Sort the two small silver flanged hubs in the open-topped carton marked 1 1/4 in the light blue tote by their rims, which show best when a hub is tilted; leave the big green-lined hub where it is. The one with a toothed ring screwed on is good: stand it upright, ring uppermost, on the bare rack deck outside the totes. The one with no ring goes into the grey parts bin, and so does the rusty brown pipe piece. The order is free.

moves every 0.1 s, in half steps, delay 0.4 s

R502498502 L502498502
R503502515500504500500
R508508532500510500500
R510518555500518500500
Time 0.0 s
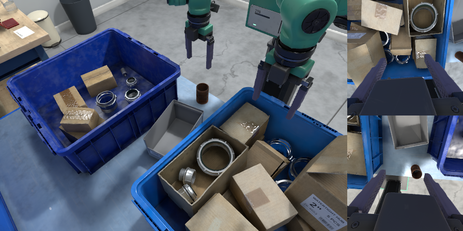C550 R509631416500600500431500572080e496582486 L548613344500600500431500572080e618564368

R512528576500526500500
R514536586500534500500
R518540585500538500500
R521548579500538500500
R521558571502536500500
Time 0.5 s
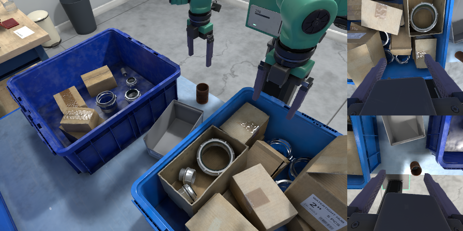C550 R510634424500600500438500579080e495583492 L548613344500600500431500572080e618564368

R518562556502532500500
R511558539500526500500
R506540522500516500500
R504518509
R502502502
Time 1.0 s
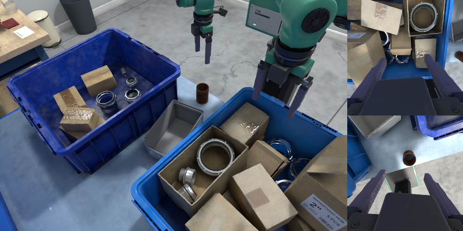C550 R515648445499600499468500595080e497590513 L548612344500600500431500572080e618564368

hold
hold
hold
hold
R504498501
hold
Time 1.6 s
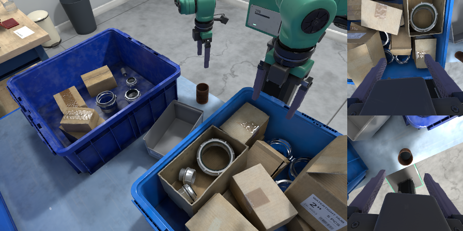C550 R515655448499600500477500597080e499593519 L548613344500600500431500572080e618564368

hold
R502498502
R502502502 L502504500
R502512502e498510498 L502514502e498516500
R502528500e499526496 L504528503e498530502
R502540500e499540496 L502540500e498542502
R502550500e498544498 L502548500e498548498
R500552502e498544498 L502552500e499548496
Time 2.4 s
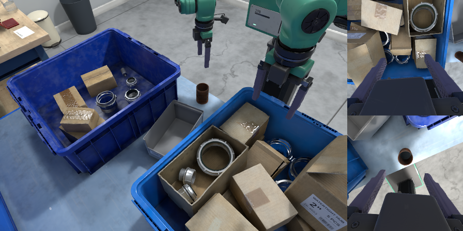C550 R516655449499600500477500597080e499593519 L548613344500600500431500572080e618565368

R502542502e498542498 L502544502e498542500
R502538500e498540498 L502538502e498540502
R502538500e498540498 L504536503e498540502
R502540502e498542498 L504540501e498542500
R502540502e498542498 L502540500e498542500
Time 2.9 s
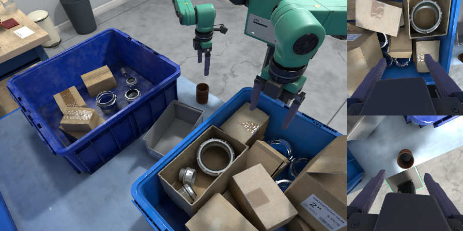C550 R516666449499600500477500597080e499603519 L548624344500600500431500572080e618575367

R502536500e498540498 L502536502e496540501
R500538500e498540498 L502538502e496542501
R500542502e498542498 L502540502e498544500
R502536502e498540498 L502536500e496540499
R502522500e498534498 L502524500e495534503
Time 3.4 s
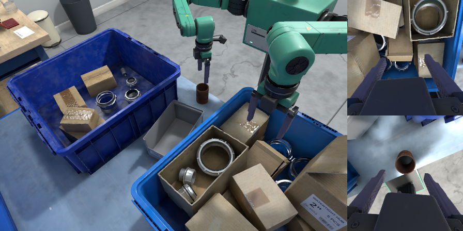C550 R516677449499600500477500597080e499614519 L548635344500600500431500572080e618586367

R502508500
hold
hold
hold
hold
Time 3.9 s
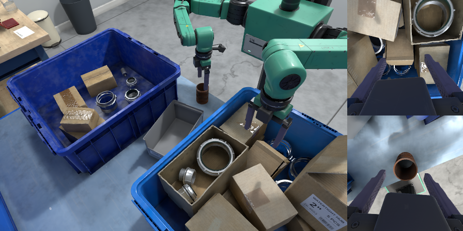C550 R516686449499600500477500597080e499624519 L548645344500600500431500572080e618596368

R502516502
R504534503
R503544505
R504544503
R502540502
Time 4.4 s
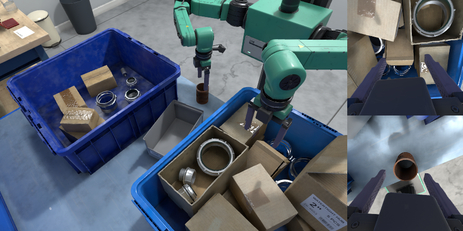C550 R516687449499600500477500597080e499625519 L548645344500600500431500572080e618597368

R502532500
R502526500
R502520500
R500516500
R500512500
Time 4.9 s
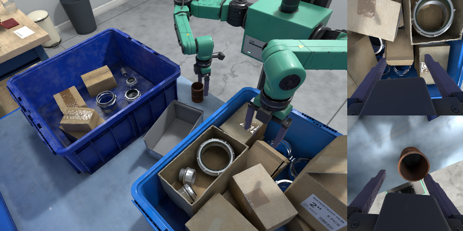C550 R516697449499600500477500597080e499628518 L548645344500600500431500572080e618597368

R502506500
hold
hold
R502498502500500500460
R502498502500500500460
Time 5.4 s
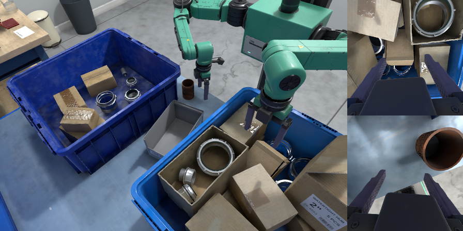C550 R516703449499600500477500597080e499629517 L548645344500600500431500572080e618597368

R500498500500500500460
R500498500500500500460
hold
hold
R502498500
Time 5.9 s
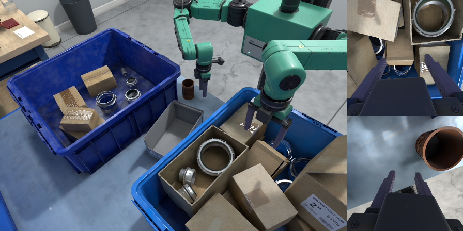C550 R516703449499600500477500597040e499629518 L548645344500600500431500572080e618597368

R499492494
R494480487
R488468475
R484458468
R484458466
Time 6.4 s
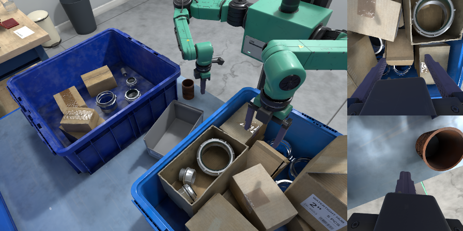C550 R516703449499600500477500597000e499629518 L548645344500600500431500572080e618597368

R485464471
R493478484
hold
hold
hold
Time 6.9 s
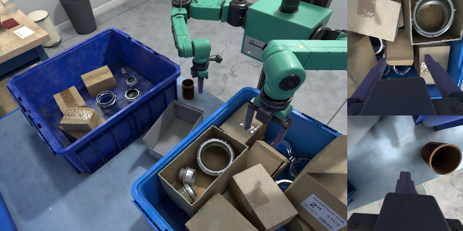C550 R512694441499600500477500597000e497627512 L548645344500600500431500572080e618597368

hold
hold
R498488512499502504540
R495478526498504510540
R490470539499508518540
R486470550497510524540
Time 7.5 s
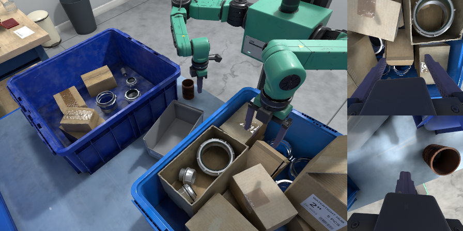C550 R511692440499600500477500597000e496626510 L548645344500600500431500572080e618597368

R479476557497512528539
R473486558497512528500
R471500547497510524500
R475512534497506518500
R486512518498504510500
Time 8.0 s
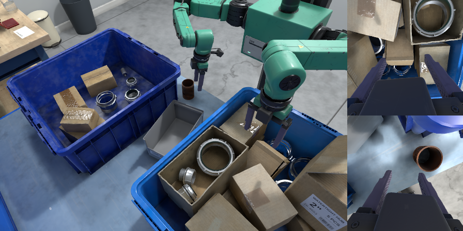C550 R509687448487599498482499598067e499625518 L548645344500600500431500572080e618597368

R497504507
hold
hold
R496514499
R490530500
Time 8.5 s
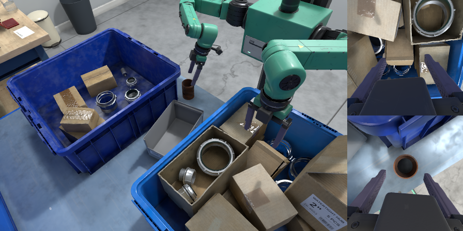C550 R502687458469595496490501599079e506627531 L548645344500600500431500572080e618597368

R488538500
R490538500
R490534500
R492528500
R494522501
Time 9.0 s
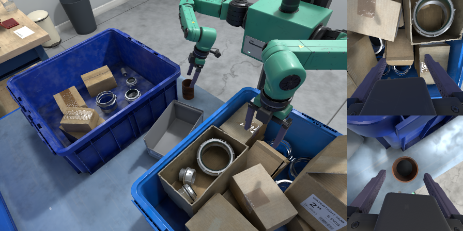C550 R501691458469595497490500599079e506628530 L548645344500600500431500572080e618597368

R496518499
R498514500
R498510500
hold
hold
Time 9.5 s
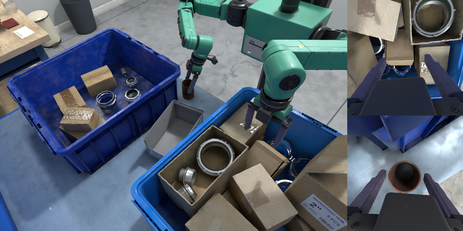C550 R498700458469595497490500599079e506629530 L548645344500600500431500572080e618597368

R502498500500500500460
R502498502500500500460
R502498502500500500460
R502500500500500500460
R500498498500500500490
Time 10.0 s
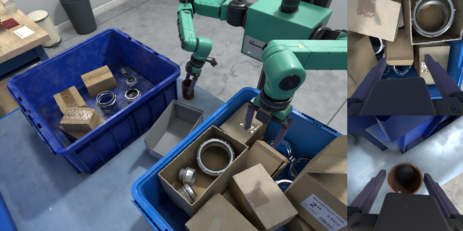C550 R498702458469595497490500599079e505630529 L548645344500600500431500572080e618597368

R501490494500500500490
R501478486500500500490
R501462474
R501450465e478482465 Le498500502
R501450465500500502500e481476464
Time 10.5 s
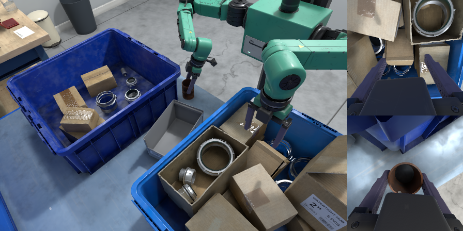C550 R497702458469595497490500599061e505630529 L548645344500600500431500572080e618597368

R499458471e484484466
R501474484
hold
hold
hold
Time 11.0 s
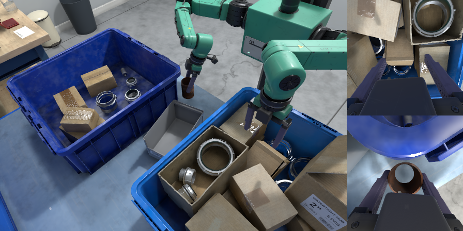C550 R497692450469595497490500599061e501626522 L548645344500600500431500572080e618597368

hold
R502482488
R505464474
R512444458
R520432447
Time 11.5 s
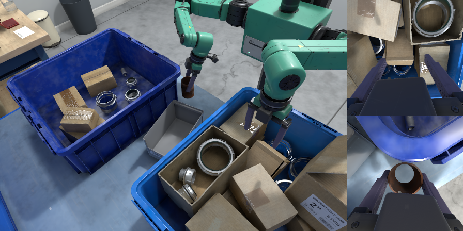C550 R497690449469595497490500599061e500625520 L548645344500600500431500572080e618597368

R530426439
R535424433e489460418
R526426428498498502500e497458418
R509430422498496502500e505460422
R485440418500496500500
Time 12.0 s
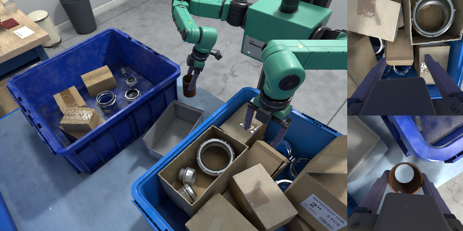C550 R499680440469595497490500599061e497621511 L548645344500600500431500572080e618597368

R465452416500496500500
R449468415498496502500
R441484417498496502500 L502498502
R438502419498494502500
R436516420
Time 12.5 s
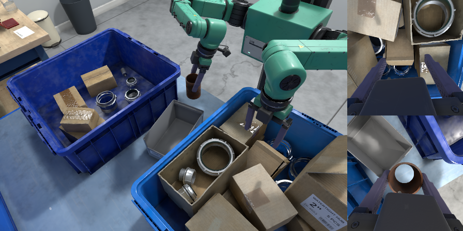C550 R502661418469595497488499599061e497611489 L548645344500600500431500572080e618597368

R438532423497496504500
R444550430497496504500
R454568442498496502500
R466584455498496502500
R479592472
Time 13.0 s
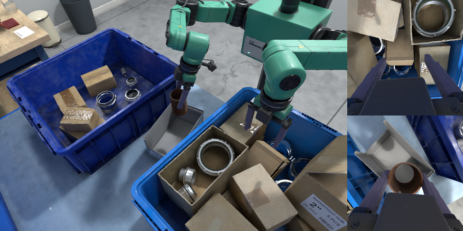C550 R486660395470595496484499599061e501611471 L548645344500600500431500572080e618597368

R489592486500498502500
R493580495500498502500
R498568500
R497552504
R499540504
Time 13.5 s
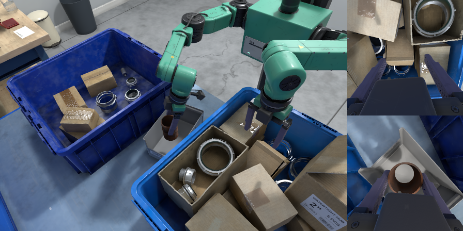C550 R477681382469595494482500598061e506621458 L548645344500600500431500572080e618597368

R501530504
R502522502
R502516502
R500510502
R501504504
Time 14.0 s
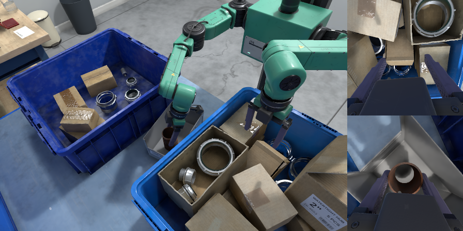C550 R476697381469595494481500598061e507629455 L548645344500600500431500572080e618597368

hold
R501496504
hold
R502498502500500500518
hold
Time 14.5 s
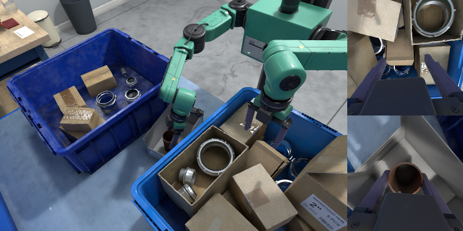C550 R476701381469595494481500598061e507631455 L548645344500600500431500572080e618597368

hold
hold
R502496502 L498500502
R504478503 L480502496498500502500
R506456503 L460504488495500503493
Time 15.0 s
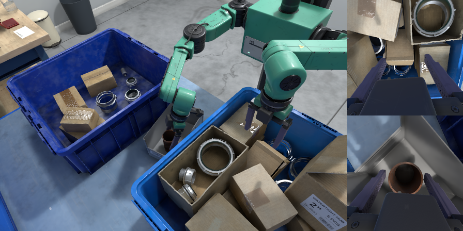C550 R476701381469595494481500598079e507631455 L548645344500600500431500572080e618597368

R501428504 L432506483490502508500
R496410509 L411510477485504515500
R486400522 L398512470478504518500
R477400534 L393514465473504521500e433516522
R469402543 L391518463473506523500e436520524
R466406550 L393522461471506525497
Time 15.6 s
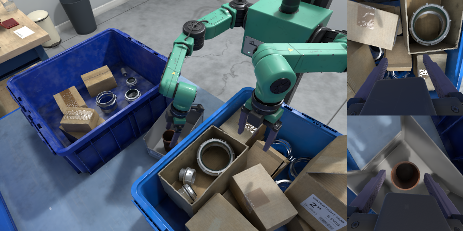C550 R477692381469595494481500598079e507627456 L540646341497600497431500573073e611598369

R463412556 L399532456471506525500
R462416562 L405542453471504525500
R459420563 L420554452473504523500
R458426561 L436562453474504519500
R461442554 L457560459481504515500
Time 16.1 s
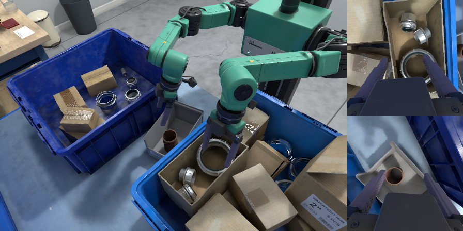C550 R470666390469595493481501598079e503616464 L512651331479595477434504575073e593603374

R469460543 L475550469488502512500
R483478525 L491528482493502507500
L499510494495500503500
hold
hold
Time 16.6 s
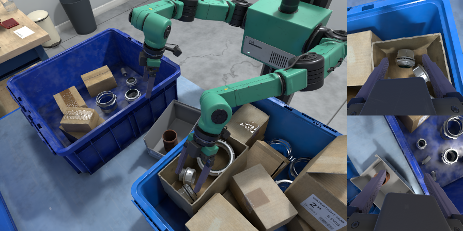C550 R459647405469595493481501598079e500608475 L492666319463583459436509576070e582617378

hold
hold
L507512503
L508528502e505508497
R502498500 L508538502500502502500e503510493
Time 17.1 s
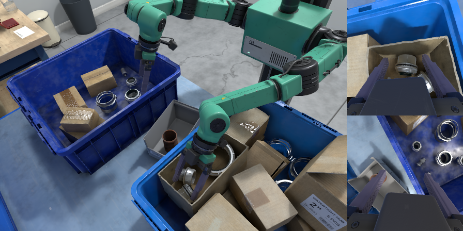C550 R456644408469595494481500598079e500608476 L490670317461581456435510576070e580620378

L506540501e505516495
L508536502e500514498
L506528499e498516502
L506520501e500516502
L506516499500500502500
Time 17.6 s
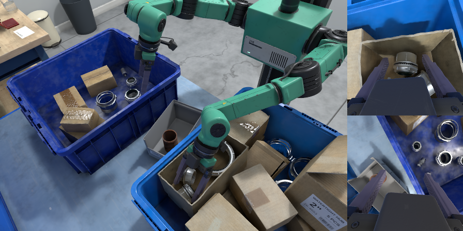C550 R456644408469595494481500598079e500607476 L491677317460580456436510576070e582621377

L506514501
L506510501
hold
hold
hold
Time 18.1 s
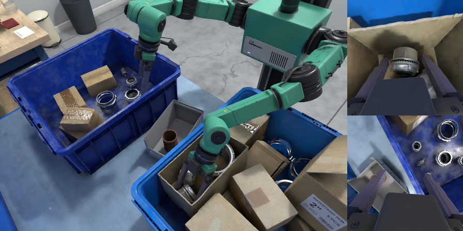C550 R456644408469595494481500598079e500608476 L491683316459580456436510576070e582624376

L504502503498500500460
L504502503498500500460
L504502503500500498460
L504502503500502498460
L504500503500502500490
L504500501500500500490
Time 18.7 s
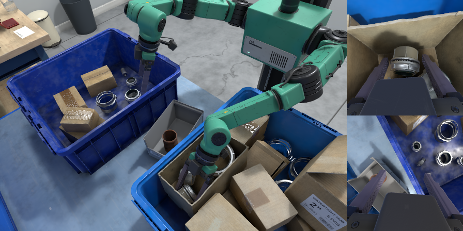C550 R456644408469595494481500598079e500608476 L492684316459580456436509576070e583625375

L504494503500500500490
L505486505
L509468508
L511450514
L515432519
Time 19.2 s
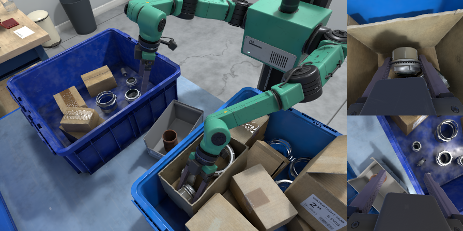C550 R456644408469595494481500598079e500608476 L492684316460580456436510576057e582625376

L516422521e521450496
L516420521
L515428519
L511448514
L506474509
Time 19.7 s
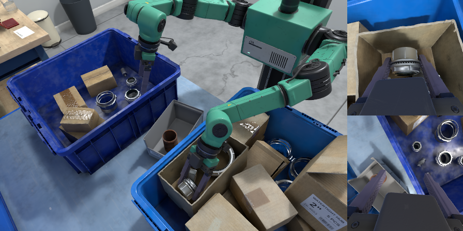C550 R456644408469595494481500598079e500607476 L493676318459580456436510576057e587618373

hold
hold
hold
hold
hold
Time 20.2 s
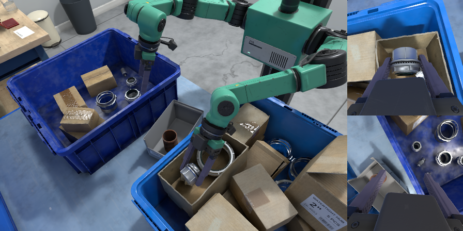C550 R456644408469595494481500598079e500608476 L496661322459580456436510576057e591609373

L506494503
hold
hold
hold
L507478507502498502500
L511454514507496503500
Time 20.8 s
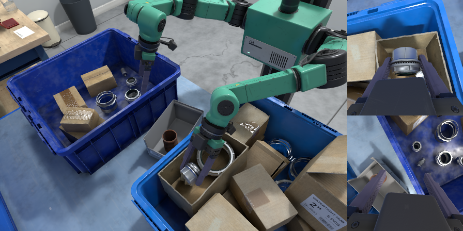C550 R456644408469595494481500598079e500608476 L496660322459580456436510576057e592609373

L521430528515494505500
L527418548522490504500
L530418567527488505500e520458510
L529424583529488506500
L527432595532486504500
L523438602534484503500
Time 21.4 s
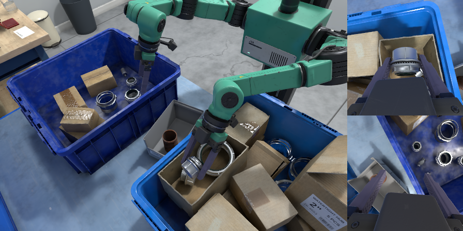C550 R456644408469595494481500598079e500608476 L498653325459582460434504575057e595605372

L520448606536484503500
L518456609536484503500e510474514
L517468613536484501500e507476516
L515476615535482499500e504482513
L513488612535482497500e500488510
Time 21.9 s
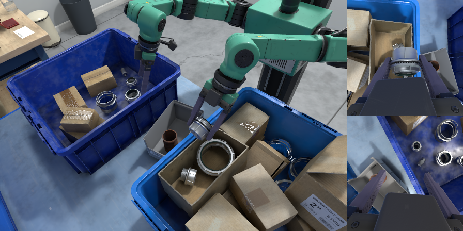C550 R456644408469595494481500598079e500608476 L504634347459588477426482564057e601595374

L513498612536482495500e498492508
L511508612538482495500e499496506
L509516610536484495500e497498504
L510524606536484493500e494502501
L508530605536482491500e490504500
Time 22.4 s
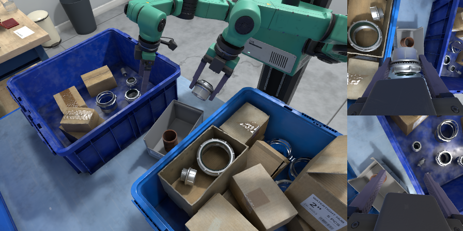C550 R456644408469595494481500598079e500607476 L508626376460592499417464543057e604589378

L507538603534482490500e485506501
L505544601535484488500e484510501
L503552598535484486500
L502558594533484486500
L501566590533484486500
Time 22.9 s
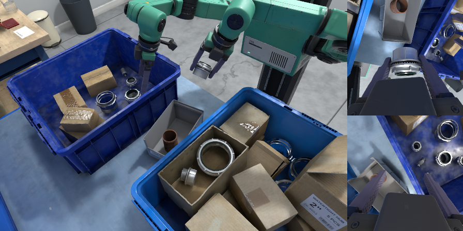C550 R456644408469595494481500598079e500608476 L509631404464590523410460516057e604588379

L499572587534484484500
L497580581532484482500
L496586573530486481500e452554495
L496592564530488481500
L493598556528488483500
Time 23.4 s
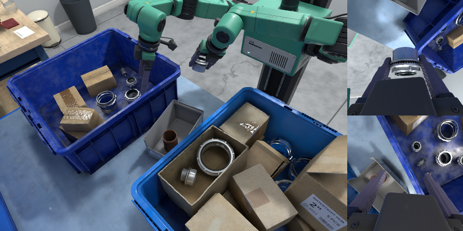C550 R456644408469595494481500598079e500608476 L509646429469584544405470492057e598592379

L493602546526488483500
L497604538523490484500
L498606532517492487500e463578511
L497604526510496492500e468570518
L499592518505498497500e472562519
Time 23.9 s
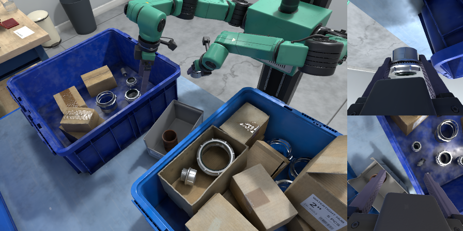C550 R456644408469595494481500598079e500608476 L507670448477574563404491475057e586605379

L499580514
L500562508
L501548504
L501534504
L503526505
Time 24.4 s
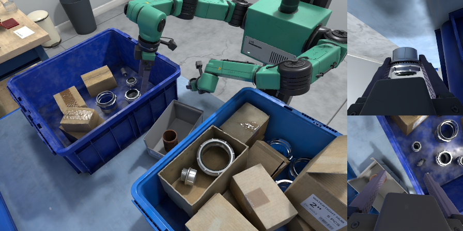C550 R456644408469595494481500598079e500608476 L506697455481568571405505470057e577624382

L504520503
L502516500
L502508500
hold
hold
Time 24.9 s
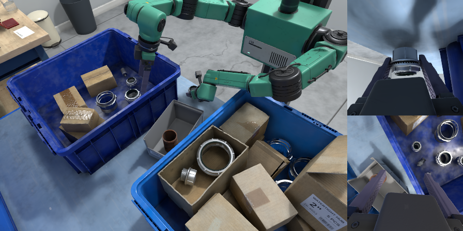C550 R456644408469595494481500598079e500608476 L505709457480568571405505469057e575633384

hold
hold
L502496498
hold
hold
hold
L502498500500500502521
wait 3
L505488495
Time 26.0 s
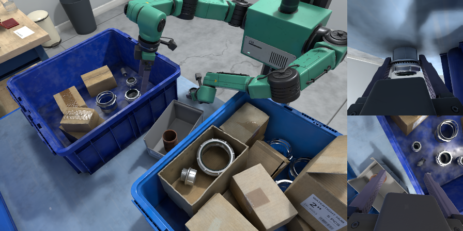C550 R456644408469595494481500598079e500608476 L505712457480568571405505469057e575635385

L505468485
L507442473498500502500
L508424459491502504500
L508412449484502507500e525420478
L507408440478504510500e532410484
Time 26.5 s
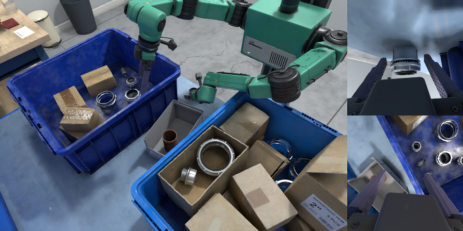C550 R456644408469595494481500598079e500608476 L505711457480568571405504469078e575634384

L507408434473506511500e537418487
L506412428471506513500e541428490
L503416421471506513500e542436494
L501422413469508512500
L498430406467508512487
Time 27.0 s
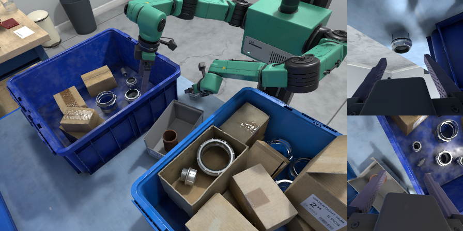C550 R456644408469595494481500598079e500608476 L506691445477574563405496470078e582616378

L497436402466510510500
L496442395464510509500
L494446393462510509500e519474506
L493452389462510507500e515478507
L493458387462510507500e509486506
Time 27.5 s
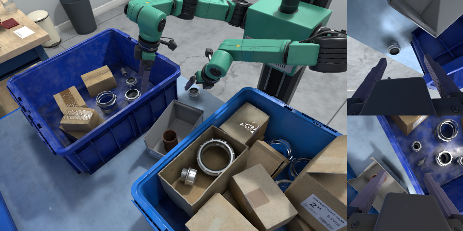C550 R456644408469595494481500598079e500608476 L506670423470585543405477480075e593599376

L494466385462510505500e506494503
L492470382463510503500e500498502
L491476380463510503500e494502501
L491484380463510501500e489506502
L491494380463508501500
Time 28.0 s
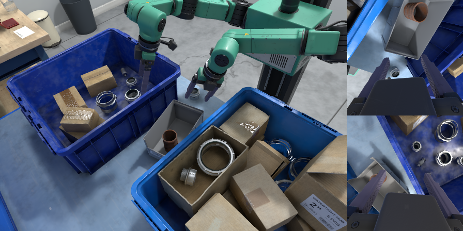C550 R456644408469595494481500598079e500608476 L505657395466593516406466499065e599593377

L489504380465508499500
L488518384468508498500
L487532388470508498500
L486544393474506499500
L486554404478504498500e461548501
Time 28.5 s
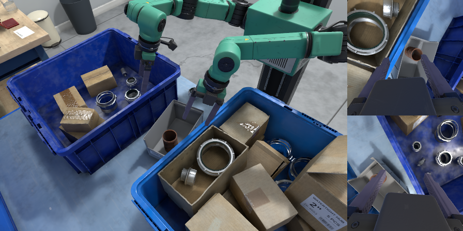C550 R456644408469595494481500598079e500608476 L502651363465593488407467518065e598594377

L487560422486502499500e462550505
L487558449
L493544474
L498522491498500502500
hold
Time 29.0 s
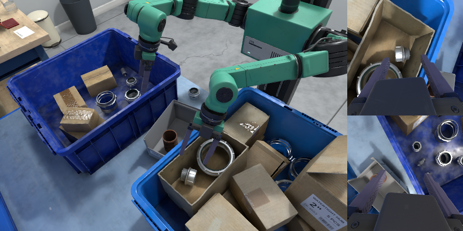C550 R456644408469595494481500598079e500607476 L498660334466588468408476531065e591604376

hold
hold
hold
hold
L504500503
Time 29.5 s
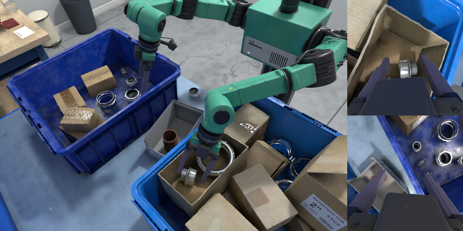C550 R456644408469595494481500598079e500608476 L496669326465587466408476532065e586611376

hold
hold
hold
L499514504
L495530505
L495540505
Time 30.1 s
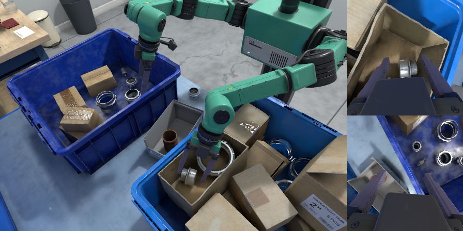C550 R456644408469595494481500598079e500608476 L496670326465587466408476532065e586611376

L495540505500498502500
L495534505
L497528506502498500500
L497522506
L497518504
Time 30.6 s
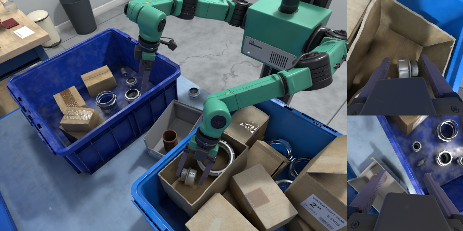C550 R456644408469595494481500598079e500608476 L495676327465587466408476532065e585614376

L500512502
L502512502
hold
hold
hold
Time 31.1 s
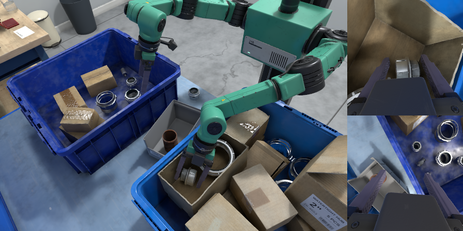C550 R456644408469595494481500598079e500608476 L493683328465587466408476531065e582618377

L504498503500500502460
L504498503500500502460
L504498501500500500460
L504498501500500500460
L502500502500500500490
L502500502500500500490
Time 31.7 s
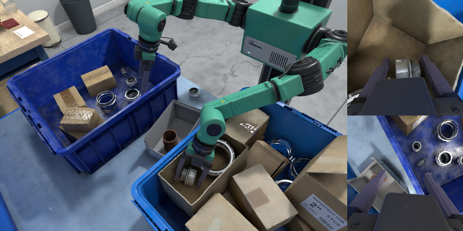C550 R456644408469595494481500598079e500608476 L493685328465587466408475531065e582619377

L504494503500500500490
L504486503
L504468503
L505448505
L507432507
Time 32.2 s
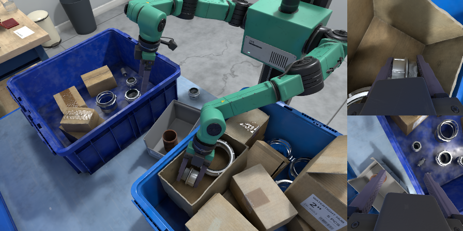C550 R456644408469595494481500598079e500608476 L493684328465587466408475531047e582619377

L509420508
L507420507
L507426507
L505446507
L503472505
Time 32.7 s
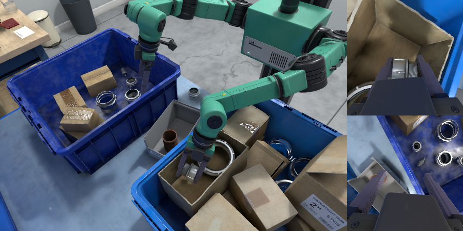C550 R456644408469595494481500598079e500607476 L493675328465587466408475531047e583615377

hold
hold
hold
L503484515
L500468533
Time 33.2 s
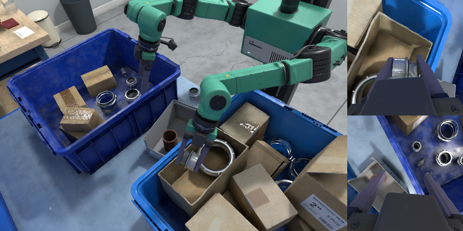C550 R456644408469595494481500598079e500608476 L493659330465587466408475531047e584609378

L495458560504496501500
L488460585510494502500
L486468603516492501500e488474528
L489482610518488501500e486476530
L493508611520486500500e492488521
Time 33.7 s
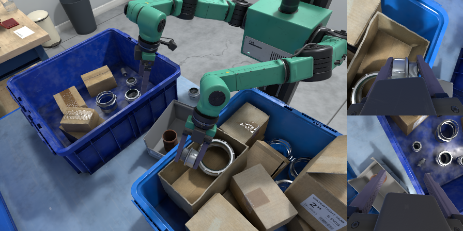C550 R456644408469595494481500598079e500608476 L493658331465587466408475531047e585607379

L498536606522486500500e494498509
L504560595524486501500e496504501
L506576585524486501500
L505584578523486498500
L500588571521486498500
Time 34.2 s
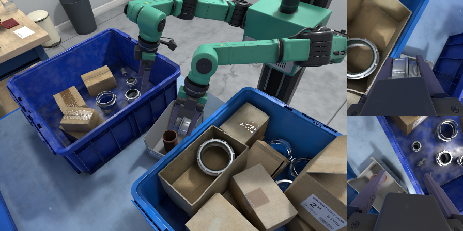C550 R456644408469595494481500598079e500608476 L489651358467591474406471518047e583601384

L495590568521486498500
L490590563518488499500e467542514
L487592557512492500500e463544521
L485590546508496500500e467550524
L486582532504498501500
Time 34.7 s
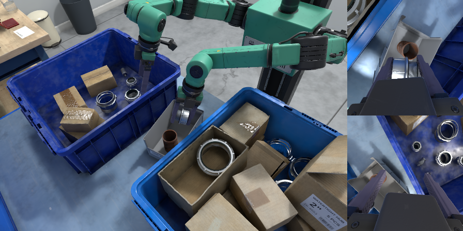C550 R456644408469595494481500598079e500608476 L489669379470595488405470501047e581604384

L490568519
L494554509
L497542506
L500532502
L500524502
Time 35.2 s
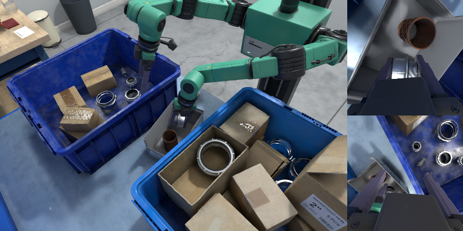C550 R456644408469595494481500598079e500607476 L484697395472596497405472489047e573617389

L500516500
L504512501e498522498
L504506499
hold
hold
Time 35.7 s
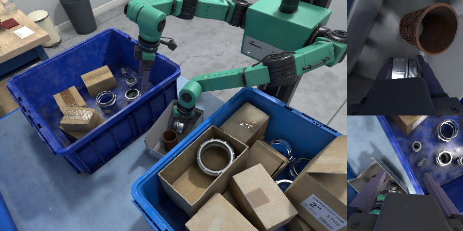C550 R456644408469595494481500598079e500607476 L483708396471596497405471489047e570624392

hold
L502500500500500500521
hold
hold
hold
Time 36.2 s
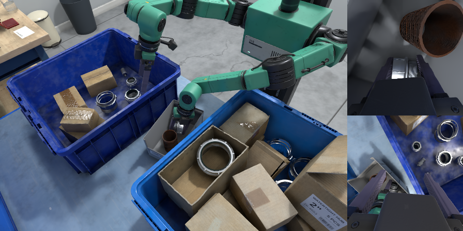C550 R456644408469595494481500598079e500607476 L483710396471596497405471489047e570627392

L504496501
L508480500
L514462501
L520440502
L522422500
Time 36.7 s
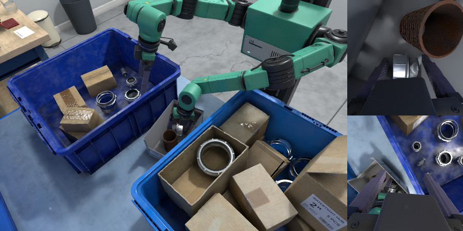C550 R456644408469595494481500598079e500607476 L483711396472596497405471489068e570627392

L520410500e521446486
L520402502500500500512
L522400504
L524400503
L526404503500500498500e523456496
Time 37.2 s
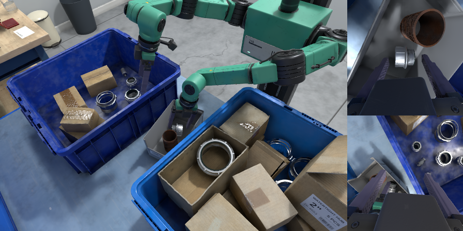C550 R456644408469595494481500598079e500607476 L486697396471596497405471489068e574619387

L526408503e522458500
L522422502e518468501
L518442503
L510468502
L504488501
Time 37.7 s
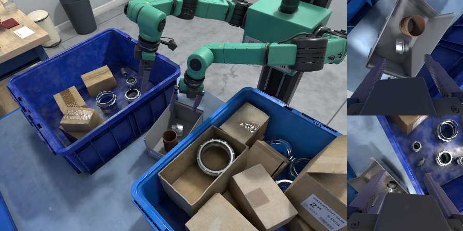C550 R456644408469595494481500598079e500608476 L492671397471596497405471489080e581604384

hold
hold
hold
hold
hold
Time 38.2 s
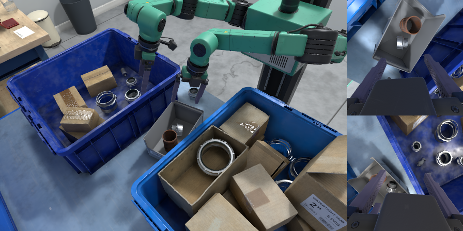C550 R456644408469595494481500598079e500608476 L494661397471596497405471489080e585599384

hold
hold
hold
hold
hold
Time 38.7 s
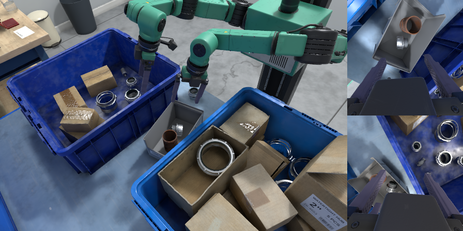C550 R456644408469595494481500598079e500608476 L494661397472596497405471489080e585599384

hold
hold
hold
hold
hold
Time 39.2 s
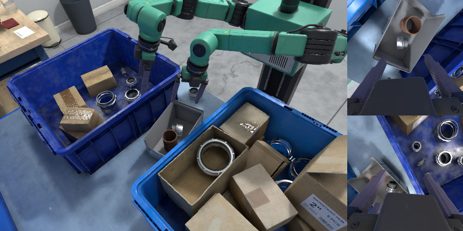C550 R456644408469595494481500598079e500608476 L494661397472596497405471489080e585599384

done
